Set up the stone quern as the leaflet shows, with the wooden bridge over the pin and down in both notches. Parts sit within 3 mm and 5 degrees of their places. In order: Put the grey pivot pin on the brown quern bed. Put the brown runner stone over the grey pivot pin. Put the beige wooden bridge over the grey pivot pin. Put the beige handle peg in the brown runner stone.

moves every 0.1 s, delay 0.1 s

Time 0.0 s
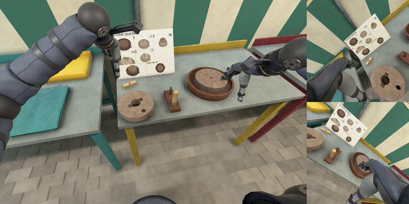C548 R575586347500600500484500599096t515488623i521606624m504606625r487607622l472604602e634556266 L465575368500600500515500401096t515512623i521394624m504394625r487393622l472396602e406559302

hold
B505500495
B517500481
B531499463
R502503505 L502503506 B544498448
B552497440
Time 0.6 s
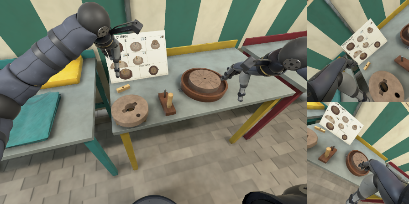C548 R575586348500600501484499599096t515488623i521606624m504606625r487607622l472604602e634556268 L465575369500600501515501401096t515512623i521394624m504394625r487393622l472396602e406559300

B554497439
R501500499 B550497443
B541498453
B528499469
R499498497 B513500487
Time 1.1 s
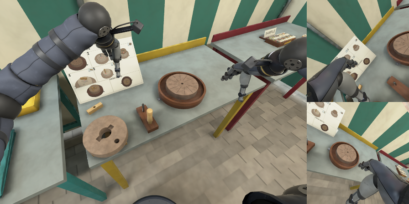C548 R576587347500600500484500599096t515488623i521606624m504606625r487607622l472604602e634555264 L465576368500600499515499401096t515512623i521394624m504394625r487393622l472396602e406559299

R497498497 L497498495
hold
R499498497
hold
hold
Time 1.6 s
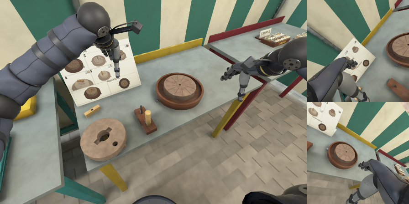C548 R575586347500600500484500599096t515488623i521606624m504606625r487607622l472604602e634556267 L465575368500600500515500401096t515512623i521394624m504394625r487393622l472396602e407559303

hold
hold
hold
hold
hold
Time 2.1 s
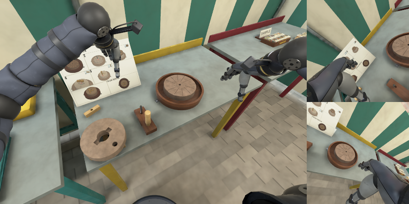C548 R575586347500600500484500599096t515488623i521606624m504606625r487607622l472604602e634556267 L465575368500600500515500401096t515512623i521394624m504394625r487393622l472396602e406559303

Ri499500500m500495500r500499500
Ri497500500m500471496r500482501l500495503
Ri495500500m501446477r501452490l503467506
Ri495500500m502447460r502437461l507440489
Rm502468455r502455449l507442460
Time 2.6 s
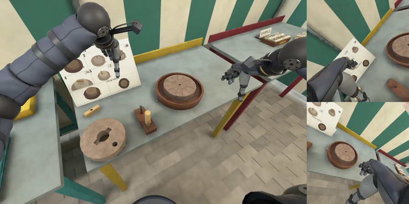C548 R575586347500600500484500599077t515488623i517605624m505554604r488558611l476570608e634556266 L465575368500600500515500401096t515512623i521394624m504394625r487393622l472396602e406559303

Rr501481459l502469454
Rl501494469
Rm500499496r501500496l501501491
Rr501500498l501500498
Rr501500498l501500498
Rr500500498
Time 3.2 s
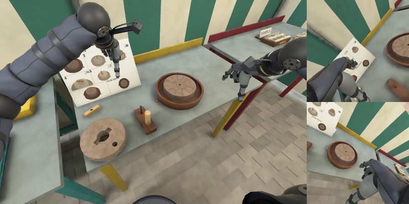C548 R575586347500600500484500599072t515488623i515605624m506544574r490540569l479539562e634556266 L465575368500600500515500401096t515512623i521394624m504394625r487393622l472396602e406559302

R495502500t500507502i500487502r500500497
R485505502t500512502i500483502l500500499
R471509504500501500500t500511501i500484501
R455514507t500511500i500489500
R443518509t500509500i500489500
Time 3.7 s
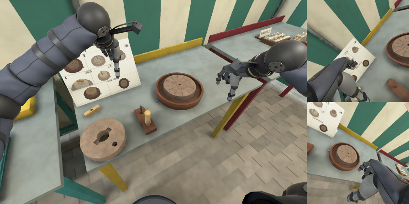C548 R566589349499600500485500599051t515499625i515588626m506543574r490540566l479539560e630567274 L465575368500600500515500401096t515512623i521394624m504394625r487393622l472396602e406559303

R438519510500501500500t500510500i500489500
R437519510t500511500i500488500
R437519509501501500500t500509500i500490500
R437520509501501500500t500509500i500494500e451514536
R438520509500501500500t500509500i500496500e456501533
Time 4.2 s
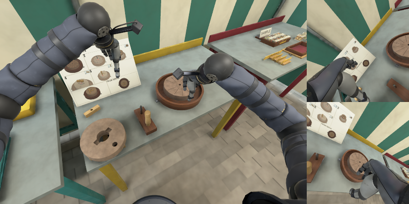C548 R532600354499600500487500599029t515514625i515572626m506543574r490540566l479539560e605587299 L465575368500600500515500401096t515512623i521394624m504394625r487393622l472396602e406559302

R438520509500501500500t500506500e458493531
R438520509501501500500t500508498i501488497m500500499r500501499l500500499e457490529
R440520510t500502500i500499500m500500501r500501500l500501500e454491525
R442519510500501501500t500509498i500493498m500500499r500500499l500500499e453493520
R450517508500501501500t500501500i499506501m500500501r500500501l500500501e458492515
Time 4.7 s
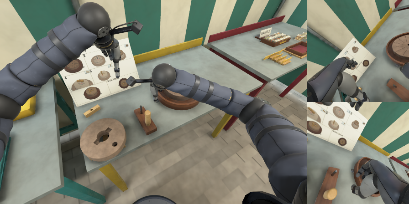C548 R498611360501600500489500599016t515523624i516565625m506543574r490540566l479539559e580584316 L465575368500600500515500401096t515512623i521394624m504394625r487393622l472396602e406559302

R464512505e469495509
R479507503500501501500
R492503501t500498501
hold
hold
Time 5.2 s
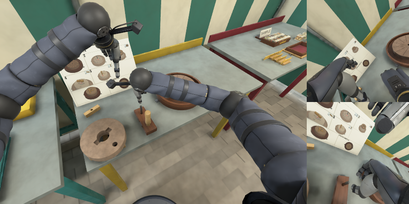C548 R484615362500600500490500600017t515524624i515569625m506543575r491540567l479539560e565582321 L465575368500600500515500401096t515512623i521394624m504394625r487393622l472396602e406559302

hold
hold
R500508500
R500517500
R501526500
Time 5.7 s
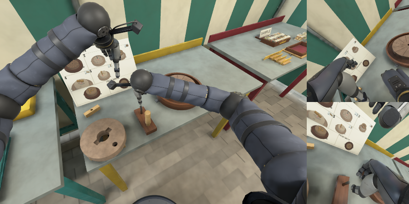C548 R484618362500600500490500600017t515524625i515569625m506543575r491540567l479539560e565583321 L465575368500600500515500401096t515512623i521394624m504394625r487393622l472396602e406559302

R501532500t500504500i500496500
R500533500t500505499i500497499m500500499r500500499l500500499
R500529500t501509498i501493498m500500497r500500497l500500497e502507496
R500522499t500502500i500499500m500501500r499500500l500500499e502500500
R500516500t500504499i500497500m500500499r500500499l500500499e502499500
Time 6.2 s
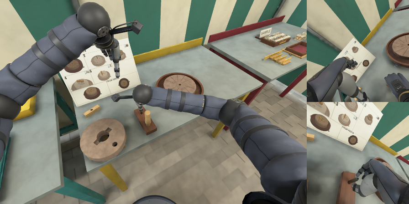C548 R484634362500600500490500600008t516530623i516564624m506543573r491540565l478539558e566588318 L465575368500600500515500401096t515512623i521394624m504394625r487393622l472396602e406559302

R500509500t500503500i500497500m500500497r500500497l501501498
Rt500499500i500501500m500500501r500500501l500500501
Rt499496501i499502501
Rt499501501i499500501
hold
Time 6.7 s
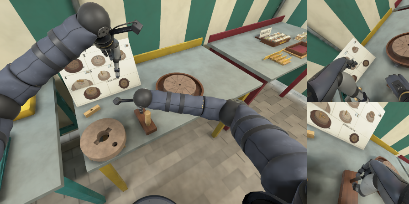C548 R484637362500600500490500600009t515530624i515565625m506543574r490540566l478539559e566588318 L465575368500600500515500401096t515512623i521394624m504394625r487393622l472396602e406559302

Rt500505500i500495500
Rt500505500i501495500
Rt500505500i501495500
Rt500504500i501495500
Rt500502499i500497499
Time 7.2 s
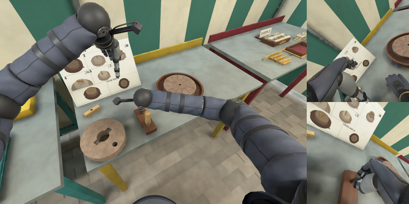C548 R484637362500600500490500600001t515536625i516560626m506544574r490540566l478539559e566588318 L465575368500600500515500401096t515512623i521394624m504394625r487393622l472396602e406559302

Rt501506498i501493498m500500498r500500498l501500499
Rt501507497i501493497m500500497r500500497l501501497
Rt501508498i501492498
Rm500500497r500500497l501500497
Rm500500497r500500497l500500498
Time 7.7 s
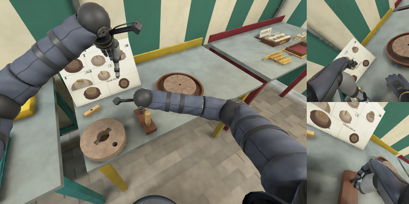C548 R484637362500600500490500600000t515536624i516558626m506544571r490540563l479540557e566588318 L465575368500600500515500401096t515512623i521394624m504394625r487393622l472396602e406559302

Rm500500497l500500498
R500498500m500500497r500500497l500500498 L499500499
R500490500 L492500497
R500480501m500500497r500501498l500501498 L483500493
R504471503 L469500487
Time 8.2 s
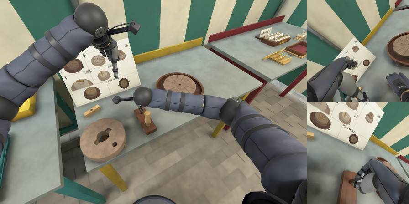C548 R484634362500600500490500600000t515536625i516558626m507544567r490540559l479540554e566587318 L462575367500600500515500401096t515512623i521394624m504394625r487393622l472396602e405559302

R509467507 L458500482
R518473515m500501499r500501499l500501499 L451499480
R527483522 L449500479
R531489526 L452500480e465502466
R533491527e522494496 L457500482e470499468
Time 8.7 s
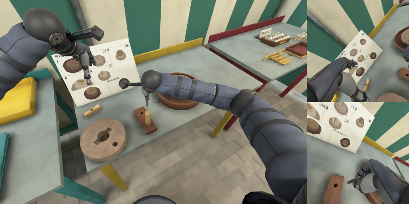C548 R494621370500600500490500600001t515536625i516558626m507545565r490542558l478541552e573580321 L438576358500600500515500401096t515512623i521394624m504394625r487393622l472396602e387562289

R537493530 L468499487e479497476
R541494533 L479500492
R544493537 L491500497
R546494538 L498500499
R547495538501500500500
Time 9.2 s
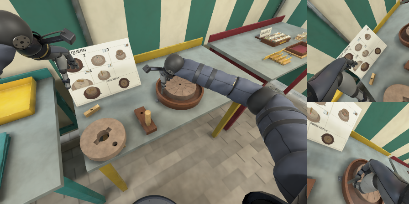C548 R515617388500600500490500599001t515536625i516558626m507545565r490542558l478541552e585575319 L425575353500600500515500401096t515512623i521394624m504394625r487393622l472396602e377561277

R546496538
R544497537
R540500533 L500500500
R528505523
R515508513
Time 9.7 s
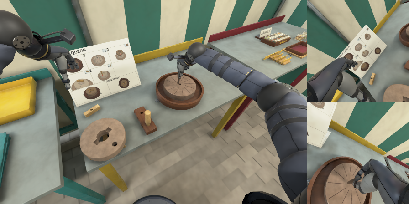C548 R539617407500600500490500599001t515536625i516558626m507545565r490542558l478541552e590571317 L425575353500600500515500401096t515512623i521394624m504394625r487393622l472396602e377561277

R506506505
hold
hold
hold
hold
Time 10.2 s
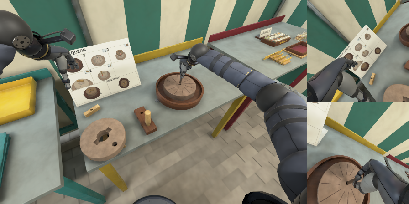C548 R541619409500600500490500599001t515536625i516558626m507545565r490542558l478541552e590571318 L425575353500600500515500401096t515512623i521394624m504394625r487393622l472396602e377561277

R500503500
R500506500501500501500
R500508500
R501509500
R500511500
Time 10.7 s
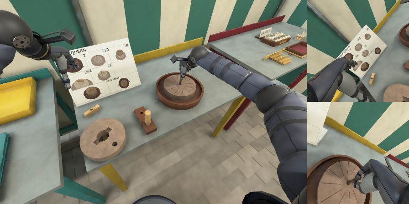C548 R541622409499600501490499599001t515536625i516558626m507545565r490542558l478541552e590572317 L425575353500600500515500401096t515512623i521394624m504394625r487393622l472396602e377561277

R500513500
R500514500
R500513499
R500508499
hold
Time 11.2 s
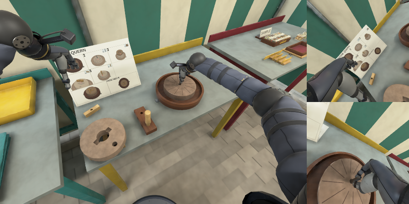C548 R542629409499600501490499599001t515536625i516558626m507545565r490542558l478541552e589575317 L425575353500600500515500401096t515512623i521394624m504394625r487393622l472396602e377561277

hold
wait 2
Rt500504499i500496499
Rt500499500i500499500
Rt500498500i500501500
Rt500497500i500503500
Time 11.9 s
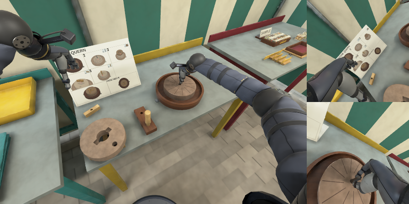C548 R542629409499600501490499599002t515535625i516559626m507545565r490542558l478541552e589575317 L425575353500600500515500401096t515512623i521394624m504394625r487393622l472396602e377561277

Rt500497500i499504500
Rt500493500i499508500m500500502r500500502l500500501
Ri499506500m500499505r500499504l500499504
Ri500504499m500500504
Ri500501499m500499506l501498505
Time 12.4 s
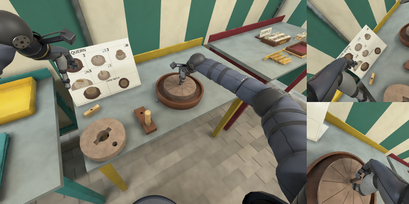C548 R542629409499600501490499599012t515528625i515566626m507545567r490541560l478541553e589575317 L425575353500600500515500401096t515512623i521394624m504394625r487393622l472396602e377561277

Rm500499504r500500502
R500494500m500499504r500500502l501499503
R500482500
R496467496r500500502
R491456490i500499500r500500502
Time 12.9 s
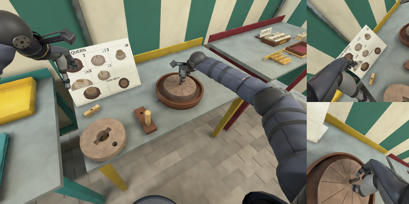C548 R541624409499600501490499599013t515527625i515567625m507543574r490541564l479539559e590572317 L425575353500600500515500401096t515512623i521394624m504394625r487393622l472396602e377561277

R487460485
R484478483
R487493486t500501500
hold
R499501499
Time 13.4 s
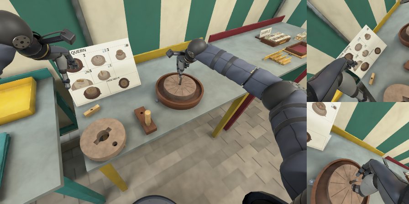C548 R535610403499600502490498599013t515527625i515566625m507543574r490540565l479539559e592568317 L425575353500600500515500401096t515512623i521394624m504394625r487393622l472396602e377561277

hold
hold
Rt500498500i500502501m499500501
Rt500490501i500512502m499501512r499500504l500499501
Rt500477502i501524502m498510532r499501525l501497514
Rt500467499i504532499m498538547r496527551l499509538
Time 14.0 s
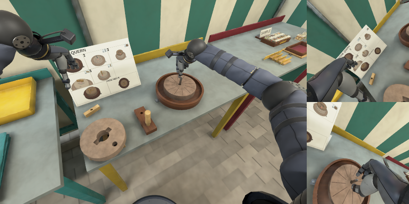C548 R535610402499600501490499599016t515525625i515570626m506543577r490540566l479539559e592568317 L425575353500600500515500401096t515512623i521394624m504394625r487393622l472396602e377561277

Rt500470497i504527497m497559538r494558551l494540547
Ri505516497m499553519r498560530l491562530
Rm500527502r501536507l494553507
Rm501510499r502516498
Rr501509498l501510496
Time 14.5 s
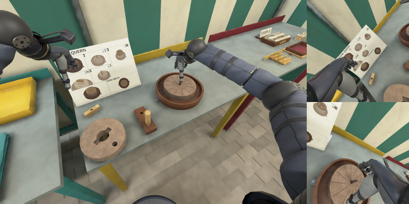C548 R535610402499600501490499599096t515489623i521605624m503603626r487598623l472592608e592568317 L425575353500600500515500401096t515512623i521394624m504394625r487393622l472396602e377561277

Rr500507499l500506497
hold
hold
hold
hold
R496492495499503501500t500512501i500489501m500492500r500492500l500495503 L499506497498495498500t500493501i500507501m500508500r500508500l500505503
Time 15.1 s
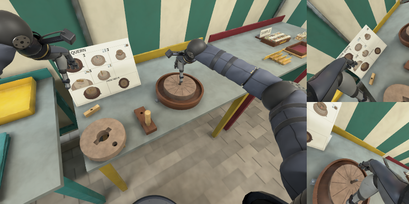C548 R535610402499600501490499599096t515488623i521606624m504606625r487607622l472604602e592568317 L425575353500600500515500401096t515512623i521394624m504394625r487393622l472396602e377561277

R490484487497508501500t500516501i500484501m500487500r500488500l501491504 L498515494495489496500t500489501i500512501m500512500r500512500l500509505
R479484475494517502500t500515500m500487500r500489500l501491504e489499505 L495526490492483494500t500488501i500513501m500512500r500512500
R469490464491525504500t500511500i500489500m500488500r500489500l501492503 L493533486489477491500t500488500i500512500m500512500r500512500l501510504
R464497457490529506500i500495500m500495500r500489500l500491503 L492538484489473488500t500494500i500501500m500502500r500506500
R463500455490530507500i500495500m500495500r500496500 L492540483490472487500t500487500i500506500m500504500r500506500l500506502
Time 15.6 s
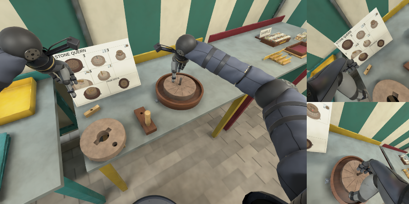C548 R522605387491599491525511596065t515508624i521586625m504589625r487590622l473591608e586569320 L423590346517598487547480414071t515496624i521411626m504410625r488410622l473409608e376568275

R463502454491531508500t500502500i500499500m500499500r500495500 L492540482491473486500t500496500i500503500m500503500l500505501
R463503453492531509500t501509500i500496500m500498500e477503507 L492540482493473485500t500497500m500505500r500504500
R463505453492530510500t500501500i500499500m500497500e481491508 L492540481495472484500i500503500m500505500r500503500
R464505452493530511500t500506500i500496500e484485508 L492540480497472484500t500485499i500507500
R464504452495531511500t500496500i500501500e483483508 L492539480498473484500t499500500i500502500
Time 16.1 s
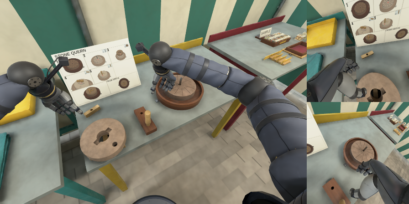C548 R503606364469594489565530569057t515513624i521583625m504586625r487585622l472587609e576569323 L420610337548588491572455447061t515491624i521415626m504414625r488415622l473414609e373576264

R464505451497531512500e481480508 L494536481500475485500t500502500
R464505451498531512500e481480507 L495527486501481489500i500497500
R464506450499531512500t500498500e474488506 L497517491501488493500
R463510450501530513500e468492505 L499508496501494497500
R463516451502529512500e461504502 L500503499500498499500
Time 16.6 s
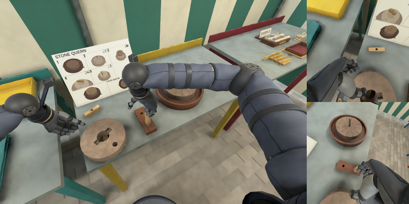C548 R482609338448585512584548523059t515510624i521584625m504585625r487585622l472587609e565561327 L418625331565575512575440474060t515490624i521416626m504415625r488415622l473414609e368580248

R466525455503527510500e458519498 L500500500
R471533461504524508500
R482531475503515506500
R493524490501506503500
R500513498
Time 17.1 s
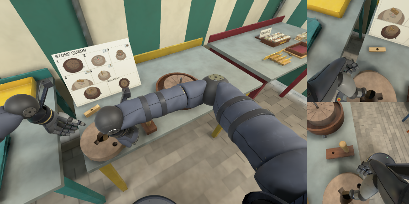C548 R467624320446575539579561493060t515510624i521584625m504585625r487585622l472587609e546571325 L419625331565575512575439475060t515490624i521416626m504415625r488415622l473414609e369580247

R501504500
hold
hold
hold
hold
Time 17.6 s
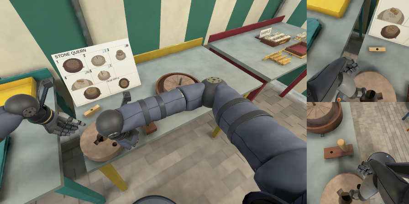C548 R467625320446575539579561493060t515510624i521584625m504585625r487585622l472587609e545571325 L418625331565575512575439474060t515490624i521416626m504415625r488415622l473414609e368580247

R501500500
hold
R500502500 L500502500
R499510501 L502510500
R497520502499500500500 L505520500
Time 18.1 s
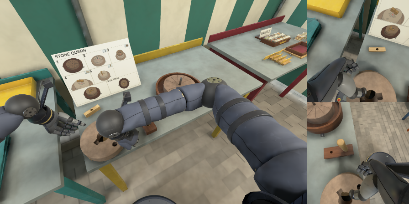C548 R467626320446575538579561493060t515510624i521584625m504585625r487585622l472587609e545571325 L418626331565575512575439474060t515490624i521416626m504415625r488415622l473414609e368580247

R495528502 L507528499
R492530502 L510530498
R486518502 L515520497
R482506503 L520507496
R481499504 L522502496
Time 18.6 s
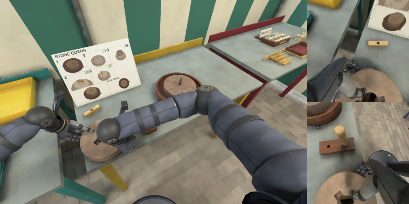C548 R462638321446576538579560492060t515510624i521584625m504586625r487585622l472587609e542577323 L424638330564575512576440475061t515490624i521415626m504414625r488415622l473414609e371586247

R480498504 L525503495
R482499503m499491500 L523504496i500505500m500509501
Ri499492501m499486501r500491500 Li500510500m500514501r500509501
Ri499489501m499482501r500488500 Li499513501m499518501r500512501
R488501503501500506500i499487501m499480501r500486500 Li499515500m499520500r500514501
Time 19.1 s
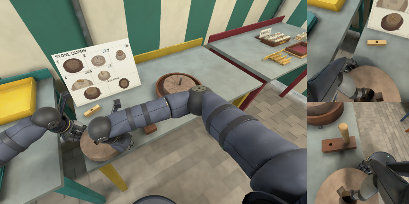C548 R459637322450578537582556492070t515509624i522593625m505596625r487594621l472587609e536577322 L427637329560578514579444475071t515491624i522407625m505404625r488406621l473414609e372588249

Ri499485501m499478500r500485500 Li499516500m499522500r500515500
Ri499484500m499476499r500484500 L518505497499502493500i499517500m500524499r500516500
Ri499483500m499475499r501483500 L518505497i499518500m500525499r500517500
Ri499483500m499473498r501482500 Li499518500m500526498r500517500
Ri499483500m499472498r501482500 Li499519500m500527498r501518500
Ri499482499m500471497r501482499 Li499519499m500528497
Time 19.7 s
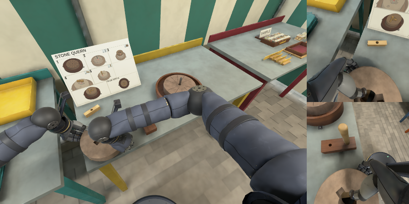C548 R460638322451579537583555491066t515509624i521588625m504593625r487589621l472587609e536577322 L426637330560579514579444475066t515491624i521411625m504408625r487411621l473414609e372588249

Rm500471496r501482499 Li499519499m500529496r501518499
Ri499482499m500470496r501482499 Li499519499m500529496
R484493502m500469495 L522498496m500530495r501517498
R484483502m500469495r501482498 L523488496i500519499m500530495r501517498
R485471502i499482499m500468494 L523476497m501531494e500495507
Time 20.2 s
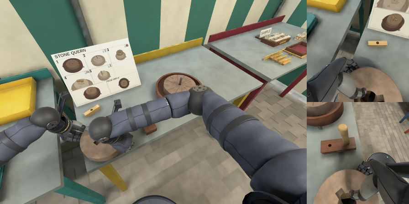C548 R461636321451579537583555491065t515509624i521587625m503592626r486588622l472587609e537576321 L426636329560579513579444475065t515491624i521413625m503409626r487413622l473414609e372587248

R486461501m501466493r502480498 L522465497i500521498m501533493r501518498
R488454501i499480499m501465492r502479497 L522458496m501534492r501519498
R489447503i499480498m501465491 L522452498i499522498m501534492
R491447512502501507500i499480498m501465491r502479497e502464508 L524451509i499522498r502519498
R495453525m501465490r502479497e508462508 L528457523500503494500m502534491r502519498
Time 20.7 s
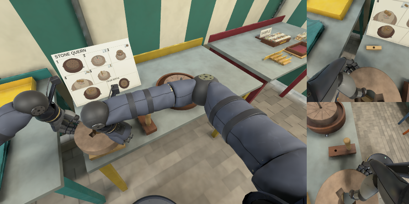C548 R461618323451579537583556492063t515509624i521585625m503590626r487587622l472587609e538568324 L426618330560578514579444476064t515491624i522414625m503410626r487414622l473414609e371582252

R500463538501502507500i499481498 L533466535i499522498
R503473545m502466490r503480497 L537476542500504494500m502534490
R503481545502502507500 L538484542500504494500i498521497r501519497
R499485540m501466490 L535489536m501533490
R495487530 L532492527
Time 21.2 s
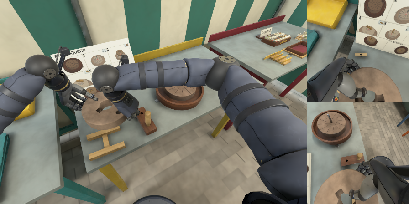C548 R469606343452579538582556489062t515509624i522584625m504589625r488585621l472587609e547555327 L433606351561578512578443474062t515490624i522416625m504412626r488416621l473414609e381581272

R492489520502500507500 L529493517501503494500r501517498
R489490511 L526494508m501532490
R486490504 L524494500
hold
Rr501480497 Li498519498r502516498
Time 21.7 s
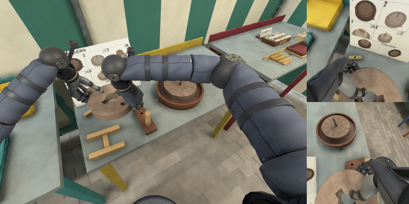C548 R472606351452579538582556488062t515509624i521584625m504589625r488585621l472587609e551554327 L436606360561578512578443474061t515490624i521417625m504413625r487416621l473414609e388580281

hold
Ri498483498 L523494495500503495500i498518498
hold
Ri499483499 Lr502516499
Ri499484499r502480497 Lr502515499
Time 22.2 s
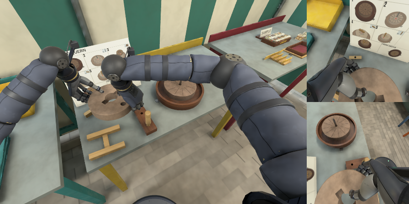C548 R472606351452579538582556488062t515509624i521584625m503589625r487585621l472587609e551554327 L436606360561578512578443474061t515490624i521416625m504413625r487416621l473414609e388580281

L522493495 B501500498
B502500495
R485491499502500507500 B503500492
Li499518498 B503500490
B504500489
B505500487
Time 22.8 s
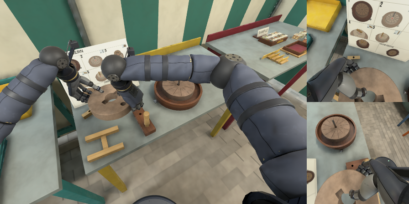C548 R472606351452579538582556488062t515509624i521584626m503589625r487585621l472587609e551554327 L436606360561578511578443474061t515490624i521416625m504413625r488416622l473414609e388580281

Lr501515498 B506500486
Li498517498 B506500484
R485491500i499485498m502466490 B506500483
Lr502514499 B507500483
B507500483
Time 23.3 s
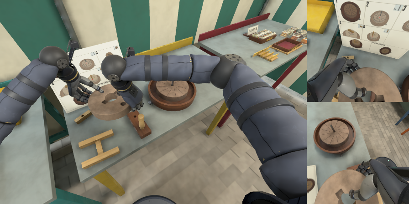C548 R472606351452579538582556488062t515509624i521584625m504589625r487585621l472587609e551554327 L436606360561578511578443474061t515490624i521416625m504413625r487416622l473414609e388580281

Lm502532490 B506500483
B506500484
B506500485
Ri498486499 B506500486
Rm499467491 Lr500514498 B506500487
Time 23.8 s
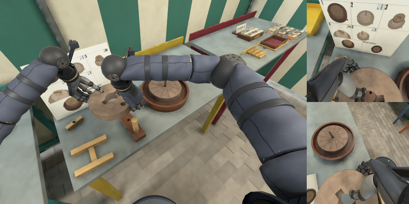C548 R472606351452579538582556488061t515509624i521584625m506588625r488585621l472587609e551554327 L436606360561578512578443474061t515490624i521416625m505412625r488415622l473414609e388580281

Lm500532490 B505500489
Li498517498 B504500490
B503500493
B502500495
hold
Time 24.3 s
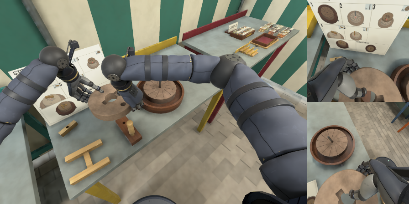C548 R472606351452579538582556488062t515509624i520584625m505588625r487585621l472587609e551554327 L436606360561578512578443474061t515490624i521416625m505412625r488415622l473414609e388580281

Li499516498 B500500499
Ri500486499r502479498 B501500498
Lm500532490 B502500496
Lr500513498 B502500494
B503500491
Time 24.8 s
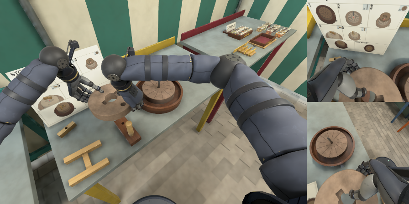C548 R472606351452579538582556488062t515509624i521584625m505588625r488585622l472587609e551554328 L436605360561578512578443474062t515490624i521416625m505412625r488415622l473414609e388580282

Lr501513498 B504500489
B505500487
B506500486
Rm499467490r501479497 Li499517499 B506500484
B506500483
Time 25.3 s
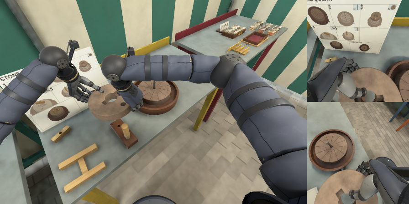C548 R472606351452579538582556488062t515509624i521584625m505588625r488585622l472587609e551554327 L436606360561578512578443474062t515490624i521416625m504412625r487415621l473414609e388580281

B507500483
B507500484
B507500483
Rr503479496 B506500484
Ri499487499 B506500485
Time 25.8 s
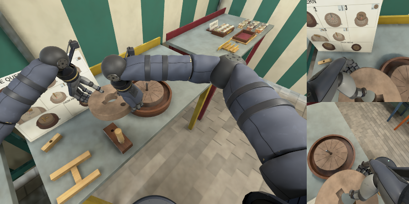C548 R472606351452579538582556488061t515509624i521584625m503588625r487585622l472587609e551554327 L436606360561578511578443474062t515490624i521415625m504412625r487415621l473414609e388580281

B506500486
Lr502513499 B505500487
B504500489
B504500491
Li499518498 B503500493
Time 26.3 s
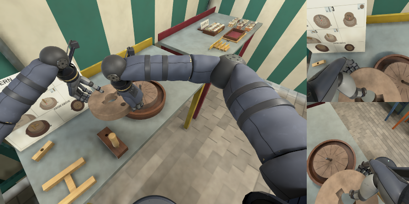C548 R472606351452579538582556488061t515509624i521584625m503588625r487585621l472587609e551554327 L436606360561578511578443474062t515490624i521415625m504412625r488415621l473414609e388580281

B502500496
Ri500488500
B500500499
B501500496
Ri499488499 Lr501514499 B503500492
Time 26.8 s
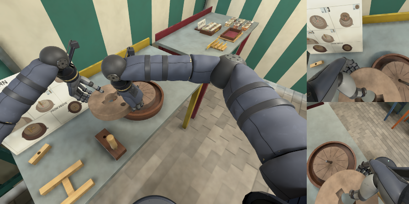C548 R472606351452579538582556488062t515509624i521584626m503588625r488585621l472587609e551554327 L436606360561578511578443474062t515490624i521415625m504412625r488415621l473414609e388580281

B505500488
B506500486
Li499518498 B506500485
Rm502467491 B506500484
B506500485
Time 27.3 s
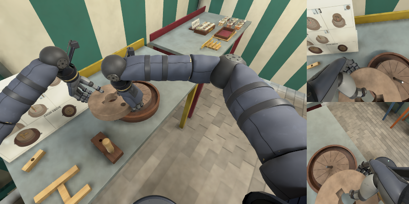C548 R472606351452579538582556488062t515509624i521584626m503588625r488585621l472587609e551554327 L436606360561578511578443474062t515490624i521415625m504412625r488415621l473414609e388580281

Lr501514500 B505500487
B504500490
Ri499489498 B502500493
Rr500479497 Lr501514499
hold
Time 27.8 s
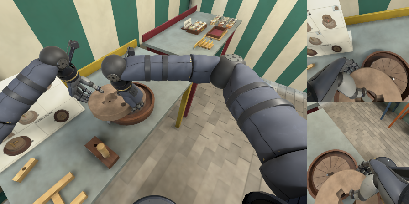C548 R472606351452579538582556488061t515509624i521584626m505588625r489585621l472587609e551554327 L436606360561578511578443474062t515490624i521415625m504412625r487415622l473414609e388580281

hold
Rr500479497 Li499518498r501514498
hold
Ri499489500
Rr500479497
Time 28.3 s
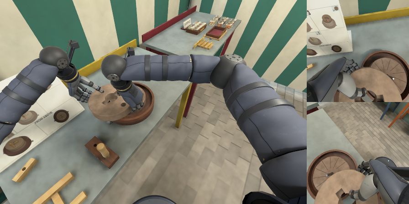C548 R472606351452579538582556488061t515509624i521584625m504588625r488585621l472587609e551554327 L436606360561578512578443473062t515490624i521416625m504412625r487415622l473414609e388580281

hold
Ri499489500m500467491
hold
hold
R486485502i499489499 L523488498
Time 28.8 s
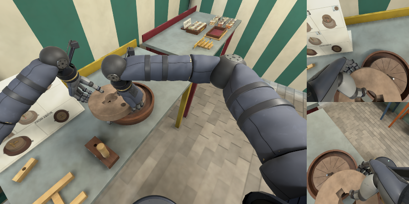C548 R472606351452579538582556488062t515509624i521584626m504588625r487585622l472587609e551554327 L436606360561578512578443473062t515490624i521416625m504412625r487415622l473414609e388580281

R488479506 L524482502
R492478518502501507500 L529481514501503494500
R497481530i500489499 L534484527
R500486542502501507500 L539489539500504494500
R501492547 L542494545
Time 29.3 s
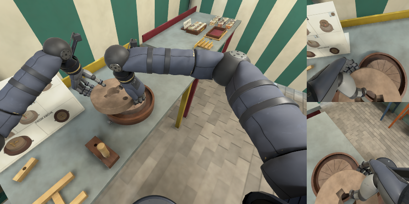C548 R475601359452579539582556487062t515509624i520584625m503588625r487585622l472587609e553552328 L439601368562578511577443473062t515490624i521416625m504412625r487415622l473414609e394577288

R500500544503501507500 L541502542
R497506536 L539509534501503495500
R491513521 L533516518r501514498
R485518507503500506500 L528519505
R481520499i500490500 L525523497
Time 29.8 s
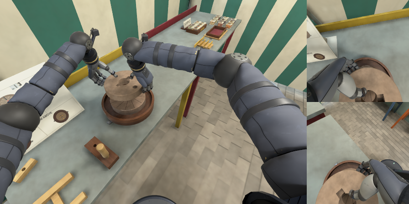C548 R482608380452579539581556486061t515509624i521584625m504588625r487585622l472587609e554554327 L446608389562578509577443471062t515490624i521416625m504412625r488416622l473414609e411572300

R481518497 L524522495
R481514497 L525516495
R482507498502500507500i500491499 L526509496r501513498
R482498498 L526500496
hold
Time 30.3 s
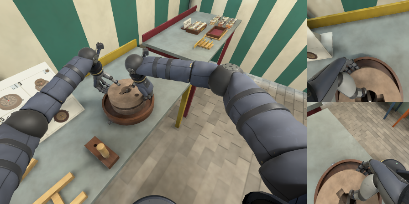C548 R482623380453579540582556485061t515509624i521584626m504588625r487585622l472587609e553562326 L447623390562578510577443471062t515490624i521416625m504412625r487416621l473414609e414579299

hold
Ri499492500
Lr502512499
L525491496500503494500
Rr502478496
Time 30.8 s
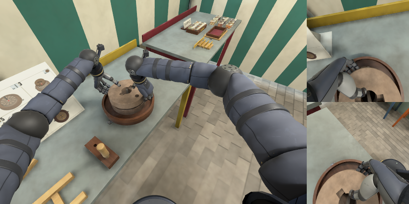C548 R482623380453579540582556485061t515509624i521584625m504588625r487585622l472587609e553562326 L447623390561578510577443471062t515490624i521416625m504413625r487416621l473414609e414579299

Lr501512499
hold
hold
R480489499 L525491496
R480493499i499492500 L524496496
R482499498 L523502496
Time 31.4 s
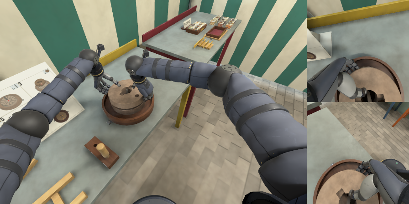C548 R482623381453579540582556485061t515509624i521584625m504588625r488585621l472587609e552562326 L447624390562578509577443471062t515490624i521416625m504412625r488416621l473414609e414579299

R487504497i499493499 L517506497
R493505498i499493499 L510507499m500531491r501510500e503501501
R502503496 L501505501
R509497495i499500500r500486498 L492499503i499509499m500525493r500503501
R510482495i500505501m500481494 L490484503i499503500m500519494r500498500
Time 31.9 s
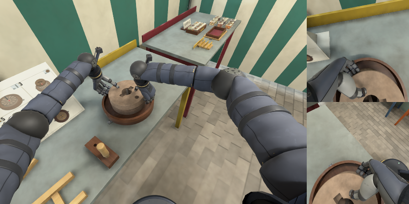C548 R485628380451577541580558487050t515509624i520577625m504572622r489570619l472587609e556565327 L443627392564577508575441469048t515490624i520430624m504427623r489426621l473414609e413579300

R509467495i501507501m501490496r499505502 L491467501i500493501m500511496r499491500
R507458495m500496499r499514503 L492457500i501487502m500500501r499491500
R507456497m500514505r499516503 L493455501i501487501m500486506r499493500
R504471499m499521508r500514501 L496470502m500478507
R502489501m500522506r500508500 Li500496500m500479505
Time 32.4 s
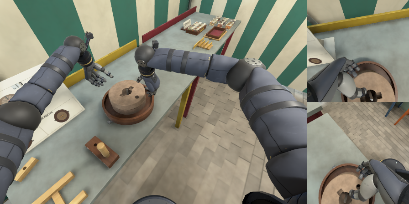C548 R490609379448575542578561487050t515509624i521584626m504565621r488579622l472587609e564557328 L439609393566575508573439469050t515490624i521419626m504433622r487416621l473414609e411572302

Rm500514503 L499499500r500499500
hold
Rm500503500 L500499500
hold
hold
hold
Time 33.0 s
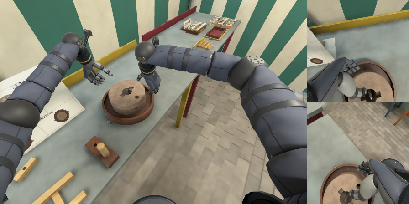C548 R490608379448575541578561487060t515509624i521584626m504584625r488585621l472587609e565556328 L439608393566575508573439469060t515491624i521416626m504416625r487415621l473414609e411570303

Lt500501500i500499500
Lt500505501i499494501m500509498r500505499
Lt500512500i497486500m501527483r500522491l502515500
Lt500517499i496482498m502536464r502542469l505536489
Lt500516498i496485497m502529454r503537453l506546465
Lt500511498r502521459l503530455
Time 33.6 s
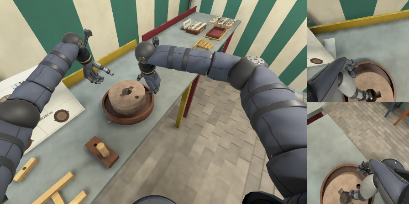C548 R490608379448575541578561487060t515509624i521584626m504584625r488585621l472587609e565556328 L439608393566575508573439469065t515505624i517400625m505449599r488449602l476441605e411570302

Lr501505478l501512464
Lm500501495l501500486
Lr500500495l501500494
Lr500499496l501499496
Ll500499497
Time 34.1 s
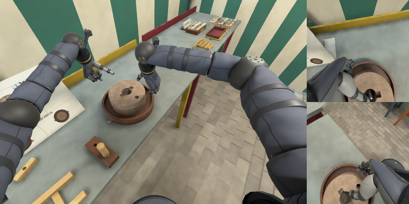C548 R490608379448575541578561487060t515509624i521584626m504584625r488585621l472587609e565556328 L439608393566575508573439469072t515512623i516394623m506457574r490460568l479462562e411570302

hold
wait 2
R510499499498497498500 L494502492500500502500t500488502i500513502
R522497499496494495500 L488504482499500504500t500483502i500519502
R536495499494489492500 L479507470499500506500t500484501e468511480
R548494498493485488500 L473509461499500507500t500489500i500513500
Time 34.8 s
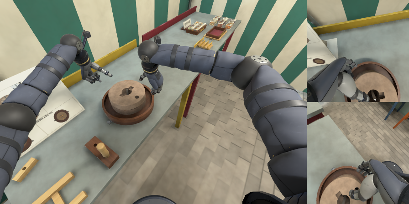C548 R495608378449578537581558489060t515509624i521584626m504584625r488585621l472587609e568555327 L436609389563577508575441470057t515503625i516406625m506457574r490460566l479461560e407572300

R556493498492483486500 L469512454498501508500t499489500i499512500
R558492498492482485500 L467512452498501509500t499486500i499512500
R559493498493482484500 L466512452498501510500t500493500i500504500r500500499
R559494498495482483500 L467512451498501510500t502479497i502518497m500500498r500500497l500500498
R559494497496482483500 L467513451498501510500t500498500i500502500m500499500r500500499l500501500
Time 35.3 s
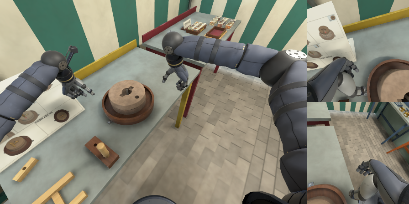C548 R525605376464593511593535511060t515509624i521584626m504584625r488585621l472587609e584548323 L419616366550587506584454470029t515484625i515424626m506457574r490460566l479461560e386579281

R558494496497482483500 L466513452498500509500t500499500i500503500m500500501r500500501e470495458
R555494496499482483500 L466512452498500509500i499493501l500500501
R550495496500484485500 L467512452498501510500r500500501
R537496497501488489500 L467513451498501510500t500501500
R524497498501492492500 L467513452498501510500
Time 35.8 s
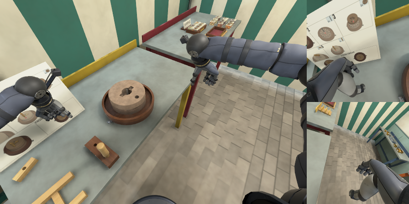C548 R557602374493600500591507541060t515509624i521584626m504584625r488585621l472587609e601544314 L399623339532595504591470470024t515480624i515427625m506457575r490460566l478461560e370576258

R512499499 L466513452498501510500
L466513452499500510500
L467513452499500509500
L468513453499501509500
L469512455499501509500
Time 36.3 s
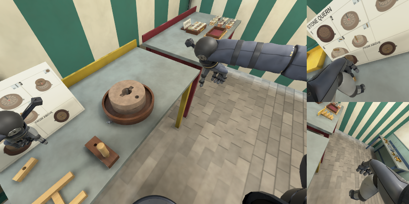C548 R564601374500600500588500548060t515509624i521584626m504584625r488585621l472587609e605543311 L380630312514599501595487470024t515480624i515426625m506457575r490460566l478461560e362565233

L472510459499500509500
L478508469499500507500
L486506480499500504500
L493503490
L498501497500500501500
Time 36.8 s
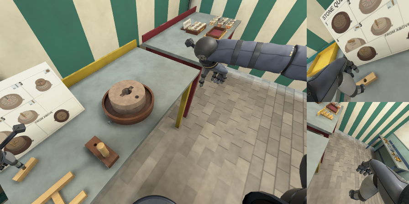C548 R564601374500600500588500548060t515509624i521584626m504584625r488585621l472587609e604543311 L366636294501600500595500469024t515480624i515426625m506457575r490460566l478461560e361551219

hold
hold
hold
L501507500500499500500
L501514500t500496500i500504500
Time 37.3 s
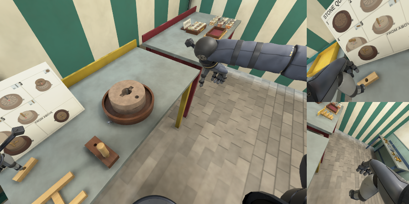C548 R564601374500600500588500548060t515509624i521584626m504584625r488585621l472587609e604543311 L365636293500600500595500469024t515480624i515426625m506457575r490460566l478461560e361550219

L501521500m500500499r500500499
L500524500t500497500i500502500r500500499
L501521500t500497500i500503500
L500515500t500492499i500507499m500500498r500500498l501500498
L500508500500499500500t500498500i500502500m500500501r500500501l501500500
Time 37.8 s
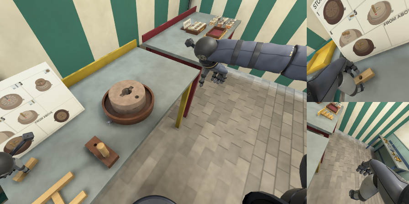C548 R564601374500600500588500548060t515509624i521584626m504584625r488585621l472587609e605543311 L366647293500600500595500470018t515476624i515430625m506457574r490460565l478461560e361557222

Lt500502500i500499500r500500501
Ll500500501
Lt500497500i499503500
hold
hold
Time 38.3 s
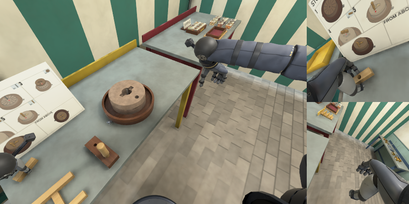C548 R564601374500600500588500548060t515509624i521584626m504584625r488585621l472587609e604543311 L366648293500600500596500471015t515474624i515432625m506457574r490460566l479461560e361558223

Lt500496500i500505500
Lt500496500
Li501505500
Lt500498499i500503499
Lt500494498i501507498m500500498r500500498l500500498
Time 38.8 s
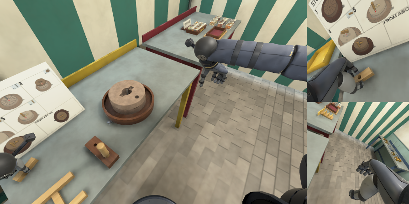C548 R564601374500600500588500548060t515509624i521584626m504584625r488585621l472587609e604543311 L366648293500600500596500471009t515470625i515436626m506457574r490460566l479461560e361558223

Lt500492497i501508497m500500497r500500497l501500497
Lt501491498i502508498m500500497
Li501508498m500500497r500500497l501499497
Lm500500497r500500497
Lm500500497l500500498
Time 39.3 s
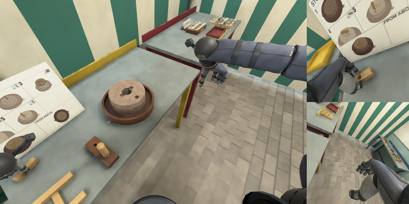C548 R564601374500600500588500548060t515509624i521584626m504584625r488585621l472587609e605543311 L366648293500600500596500471008t515469624i516437625m506457571r490460562l479460556e361558223

L500498500m500500497r500500497l500500498
L500490501
L502480502m500500497r500499497l500499498
L509472508500501500500
L516469515500502500500m500500497l500499498
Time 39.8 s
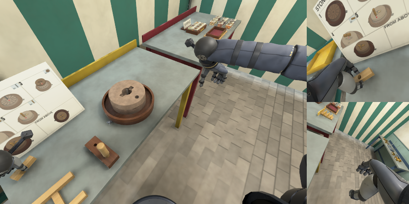C548 R564601374500600500588500548060t515509624i521584626m504584625r488585621l472587609e605543311 L367643294500600500596500471008t515469624i515437625m506456566r490460558l479460553e361556222

L523473522500502500500m500500497r500499498
L527479526500503500500
L529484528500503500500e502522526
L531487530500503500500m500498499r499498499l500499499
R500500500 L536488535500504500500
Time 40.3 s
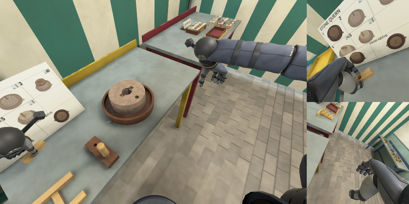C548 R564601374500600500588500548060t515509624i521584626m504584625r488585621l472587609e605543311 L381630306500600500594500466008t515469624i515437625m507456563r490458556l478459551e361563230

L541489539500504500500
L544489542500504500500
L545489542500504500500
L545490542500504500500
L545490542500505500500e531512553
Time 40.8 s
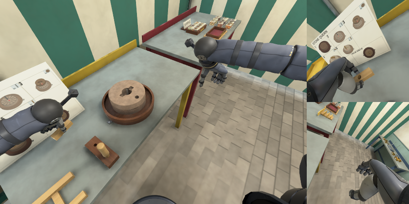C548 R564601374500600500588500548060t515509624i521584626m504584625r488585621l472587609e604543311 L404624328500600500591500459009t515469624i515437625m507455562r490457555l478458551e371579255

L545490542500505500500e533507550
L544489542501504500500e536504547
L544490542501504500500e538500544
L544489541500505500500e539496541
L545489541500505500500e541493538
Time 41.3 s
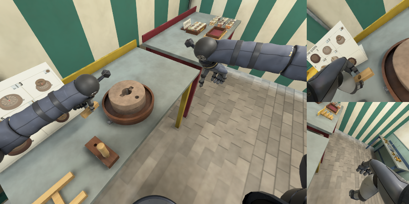C548 R564601374500600500588500548060t515509624i521584626m504584625r488585621l472587609e604543311 L429619351500600499587500451009t515469624i515437625m507455562r490457555l478458551e390583283

L545489542501504500500e544491535
L545490542501504500500e546488532
L544491542501504499500
L542493540501504500500
L538497536501504500500
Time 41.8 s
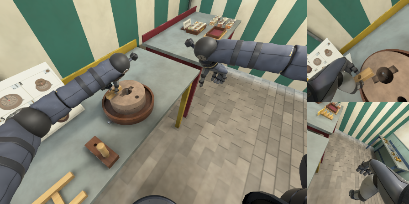C548 R564601374500600500588500548060t515509624i521584626m504584625r488585621l472587609e604543311 L453613374500600499583499445009t515469624i515437625m507455562r490457555l478458551e416577302

L527503526501503500500
L515507515
L505506506501501499500
hold
hold
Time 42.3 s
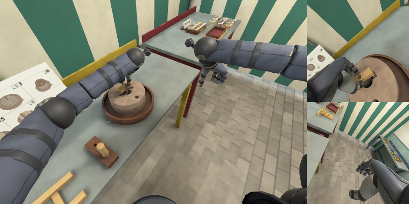C548 R564601374500600500588500548060t515509624i521584626m504584625r488585621l472587609e604543311 L464615384500600499581500441009t515469624i515437625m507455562r490457555l478458551e433573307

L500500500501500500500
hold
hold
hold
hold
L499505499500500499500
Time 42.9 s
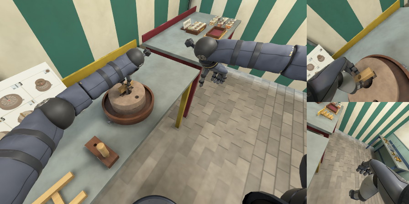C548 R564601374500600500588500548060t515509624i521584626m504584625r488585621l472587609e604543311 L464615384500600500581500441009t515469624i515437625m507455562r490457555l478458551e432574307

L499509499501500499500
L499512500501500499500
L500512500
L500511500
L500509500
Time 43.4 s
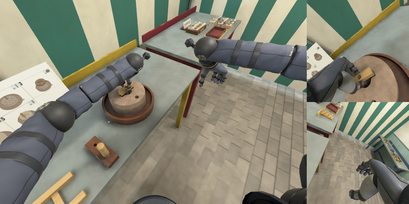C548 R564601374500600500588500548060t515509624i521584626m504584625r488585621l472587609e604543311 L464620384502600501581499441009t515469624i515437625m507455562r490457555l478458551e432577306

L500509500
L500510500
L500507499
hold
hold
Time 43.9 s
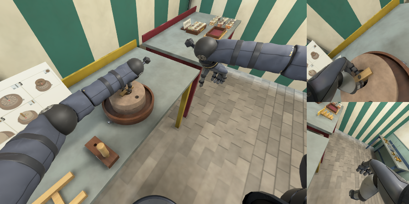C548 R564601374500600500588500548060t515509624i521584626m504584625r488585621l472587609e604543311 L464625384502600501581499441009t515469624i515437625m507455562r490457555l478458551e432579306

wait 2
Lt501496499i501504499
Lt499500500i500501500
Lt500502500i500498500
Lt500503500i500497500
Lt500503500i500496500
hold
Lt500502500m500501505r500501502l500501501
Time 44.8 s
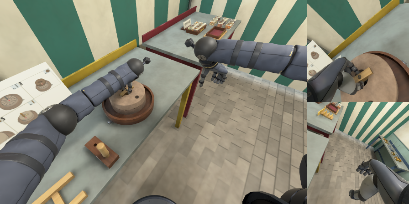C548 R564601374500600500588500548060t515509624i521584626m504584625r488585621l472587609e604543311 L464625384501600501581499441014t515472624i515433625m507455562r490457555l478458551e432579306

Lm500502507r500502506l501502505
L500494500t500502500i500499500m500502507r500502505l500502504e498494502
L500484500t500502500m500501506r500500505l501502506
L499478495500505500500m500500505r500501505
L497479486500514500500m500500502r500501505l501501504
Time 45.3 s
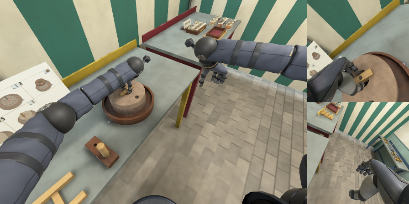C548 R564601374500600500588500548060t515509624i521584626m504584625r488585621l472587609e604543311 L464622384501600501581499441016t515475624i515431626m507457570r490459561l478460555e432577306

L495484478500519500500t500508500i500493500m500500502
L494490475500522500500t500508500i500492500
L495494475499523500500t500507500
L496497475499522500500m500499501e465501484
L496498475499522500500e466499483
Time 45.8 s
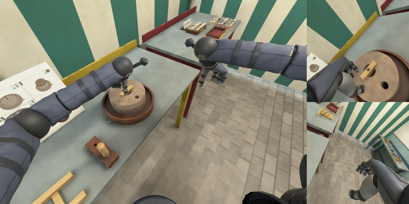C548 R564601374500600500588500548060t515509624i521584626m504584625r488585621l472587609e605543311 L462614372501600501552500415028t515483624i515423626m507457574r490460566l479461559e410578299

L496498474500523500500
L495498472500525500500
L494498469499528500500
L493499466499531500500
L493500465500532499500
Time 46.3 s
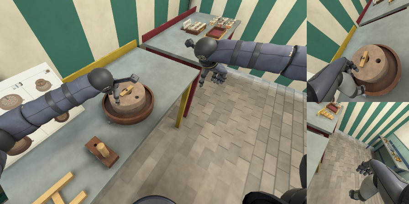C548 R564601374500600500588500548060t515509624i521584626m504584625r488585621l472587609e604543311 L459613358500600500512500401029t515483624i515423626m507456574r490460566l479461559e394578289

L493500464500533499500
L493499464499533500500e469488469
L493499464499532500500
L494500464500532499500
L494500464500533499500
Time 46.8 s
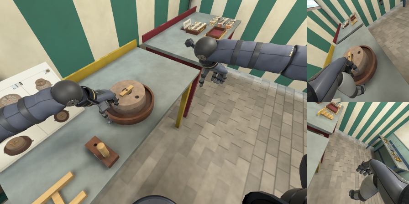C548 R564601374500600500588500548060t515509624i521584626m504584625r488585621l472587609e604543311 L455612336500600500447500415029t515483624i515423626m507456574r490460566l479461559e374573269

L493499465499533500500
L493499465499533500500
L493500465500533499500
L493500465500532499500
L494500467499530500500
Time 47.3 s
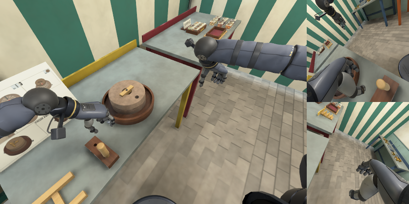C548 R564601374500600500588500548060t515509624i521584626m504584625r488585621l472587609e604543311 L451612318500600501410500457029t515483624i515423626m507456574r490460566l479461559e368569259

L495500472499526500500
L496500481499519500500
L498500490499511500500
L499500496
hold
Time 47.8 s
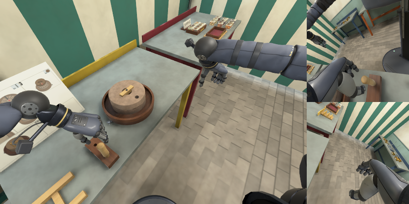C548 R564601374500600500588500548060t515509624i521584626m504584625r488585621l472587609e604543311 L449612305500600501400500497029t515483624i515423626m507456574r490460566l479461559e366568254

hold
hold
hold
L500508502
L501516503t500496500i500504500
L501522502t500495500m500500499
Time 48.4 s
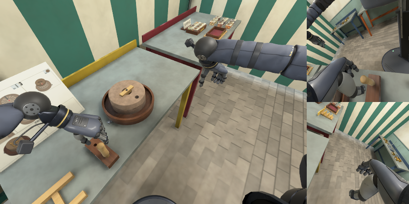C548 R564601374500600500588500548060t515509624i521584626m504584625r488585621l472587609e604543311 L449615305500600500400500498029t515483624i515423626m507456574r490460566l479461559e367569255

L500526501t500497500m499500500e503506501
L500523500500500501500t500496499i500504499m500500499
L500517500t500501500i500501500m500500501
L500509500500500500500t500501500
hold
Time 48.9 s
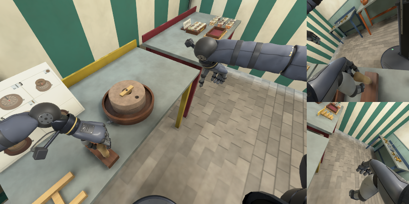C548 R564601374500600500588500548060t515509624i521584626m504584625r488585621l472587609e604543311 L449626306500600500400499498022t515479624i515427625m506456574r490460566l479461559e368573255

hold
Lt500497501i500505500
Lt500496501i500506500
Lt500495500i500506500
Lt500494500i500506500
Lt500494500i500506500
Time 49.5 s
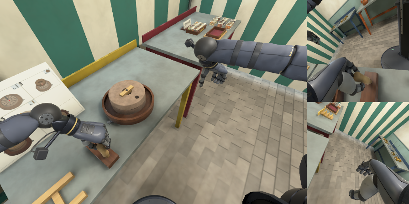C548 R564601374500600500588500548060t515509624i521584626m504584625r488585621l472587609e604543311 L449626306500600500400500498017t515476625i515433626m506456575r490460566l479461559e368573255

Lt500495500i500506500
Lt500497499i500504499m500500499
Lt500493497i501508497m500500497r500500498l500499498
Lt501491497i502510497r500500497l501500497
Lt501489497m500500497l501499497
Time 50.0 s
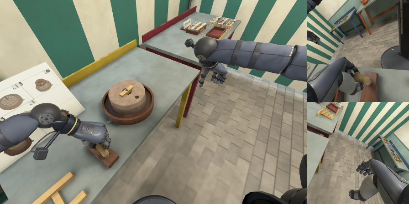C548 R564601374500600500588500548060t515509624i521584626m504584625r488585621l472587609e604543311 L449626306500600500400500498013t515474624i515436625m507456573r490460565l478461558e368573255

Lt501489498m500500497r500500497l501499497
Lm500500497r500500497
Lt501490498i501510497m500500497l500500498
L500498500m500500497r500500497l500500498
L500490500
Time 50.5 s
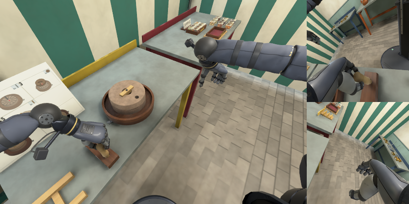C548 R564601374500600500588500548060t515509624i521584626m504584625r488585621l472587609e604543311 L449626306500600500400500498012t515473624i516436626m507456569r490460561l479460554e368573255

L500479500m500500497r500499497l500499498
L501467503500499500500
L503461508500497500500m500500497r500499498l500499498
L508464517500493500500
L512470527500490500500
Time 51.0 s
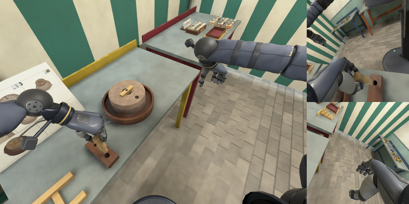C548 R564601374500600500588500548060t515509624i521584626m504584625r488585621l472587609e604543311 L450611309500600500400500494012t515473624i516436626m507456565r490459557l478459552e368569257

L514477534500488500500m500499498r500499499l500499499
L516483538500486500500e515496531
L518487543500484500500e517494533
L520489547500483500500
L522490552500481500500
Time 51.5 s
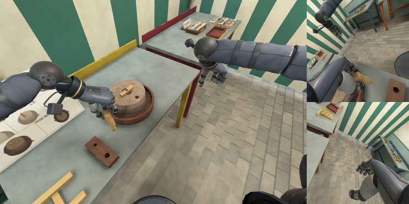C548 R564601374500600500588500548060t515509624i521584626m504584625r488585621l472587609e604543311 L459600329500600499405499468013t515473624i515436626m507455562r490458556l478458550e375567272

L524491557501479500500
L525492559501478500500
L525493558501478500500
L524496556501479500500
L521498552502481500500r499499500
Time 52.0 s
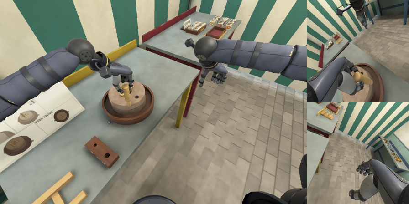C548 R564601374500600500588500548060t515509624i521584626m504584625r488585621l472587609e604543311 L472596360500600498425499434013t515473624i515436626m507455562r490458556l478458550e392564293

L515504537502486501500e527493518
L508508521501491501500
L503506509
hold
hold
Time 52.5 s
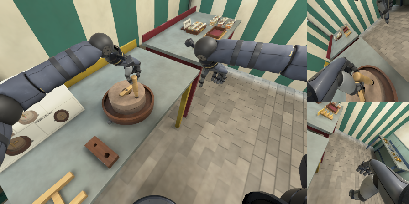C548 R564601374500600500588500548060t515509624i521584626m504584625r488585621l472587609e604543311 L478598374500600499438499422013t515473624i515436626m507455562r489457556l478458550e406562302

hold
hold
L500503500
L500507501500500499500
L500508501
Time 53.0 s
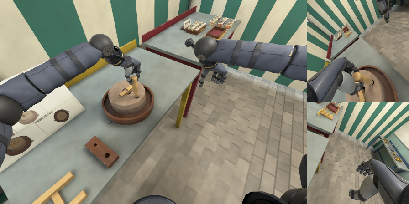C548 R564601374500600500588500548060t515509624i521584626m504584625r488585621l472587609e604543311 L478599374500600499438499422013t515473624i515436626m507455562r489457556l478458550e406562302

L500508500
L500511499
L500513499
L500513500
L500512500
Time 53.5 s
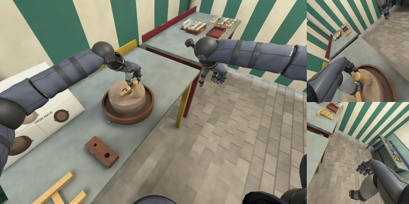C548 R564601374500600500588500548060t515509624i521584626m504584625r488585621l472587609e604543311 L478605374501600499438500422013t515473624i515436626m507455562r489457556l478458550e406565301

L500507500
hold
hold
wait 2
Lt500495499i500505499
Lt499500500i500501500
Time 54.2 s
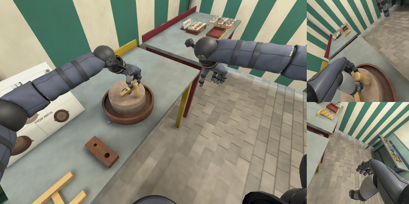C548 R564601374500600500588500548060t515509624i521584626m504584625r488585621l472587609e604543311 L478608374501600499438500422013t515473624i515436626m507455562r489457556l478458550e406567301

Lt500502500i500499500
Lt500503500i500497500
Lt500503500i500496500
Lt500507500i500491500m500501503r500501502l500501501
Lt500505500i500493500m500501506r500501504l501502505
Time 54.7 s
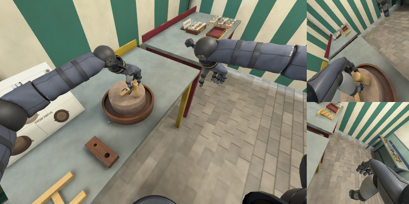C548 R564601374500600500588500548060t515509624i521584626m504584625r488585621l472587609e604543311 L478607374501600499438500422018t515476624i515433626m507455562r489457556l478458550e406567301

Ll500502504
Lm500500506r500501506l501502506
Lm499500506l500500503
L500494499t500507500i500493500r500501505l500500503
L500483499t500508500i500492500m500500503r500500502l501500502
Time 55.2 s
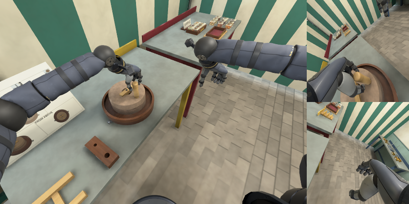C548 R564601374500600500588500548060t515509624i521584626m504584625r488585621l472587609e604543311 L478607374501600499438500422025t515481624i515426626m507456571r490459563l478461557e406567301

L497472497r500500502
L491463493m500500501l501500501
L481466485l500500501
L470476476
L462487470t501507500i500493500e462494474
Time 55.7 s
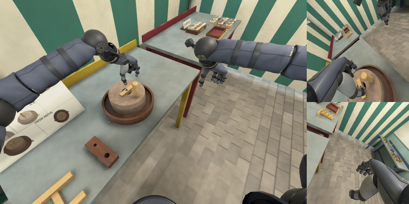C548 R563601374500600500588500548060t515509624i521584626m504584625r488585621l472587609e604543311 L474593371501600499438500421037t514489624i515418626m506456574r490459566l479461559e401561299

L457493466e459497467
L462497469e465500468
L472499477e475499475
L484500486t500501500
hold
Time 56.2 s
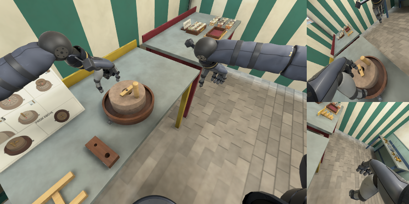C548 R564601374500600500588500548060t515509624i521584626m504584625r488585621l472587609e605543311 L455589356501600500438500421047t515495625i515411626m506456574r490459566l478461559e383560284

hold
hold
hold
hold
hold
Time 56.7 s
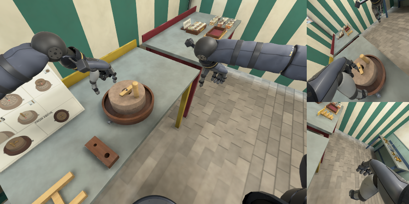C548 R564601374500600500588500548060t515509624i521584626m504584625r488585621l472587609e604543311 L453589354501600499438500422048t515496624i515411626m506456574r490459566l478461559e381559283

hold
hold
hold
hold
hold
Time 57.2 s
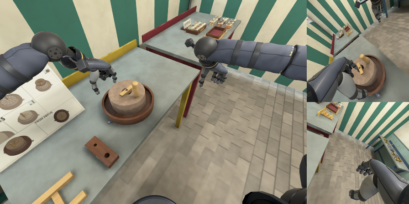C548 R564601374500600500588500548060t515509624i521584626m504584625r488585621l472587609e604543311 L453589354501600499438500422048t515496624i515411626m506456574r490459566l478461559e381559283

hold
hold
hold
hold
hold
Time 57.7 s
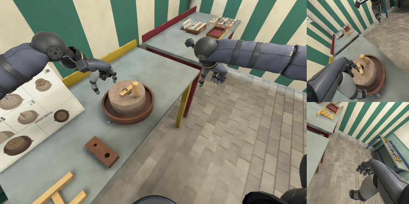C548 R564601374500600500588500548060t515509624i521584626m504584625r488585621l472587609e604543311 L453589354501600499438500422048t515496624i515411626m506456574r490459566l478461559e381559283

done
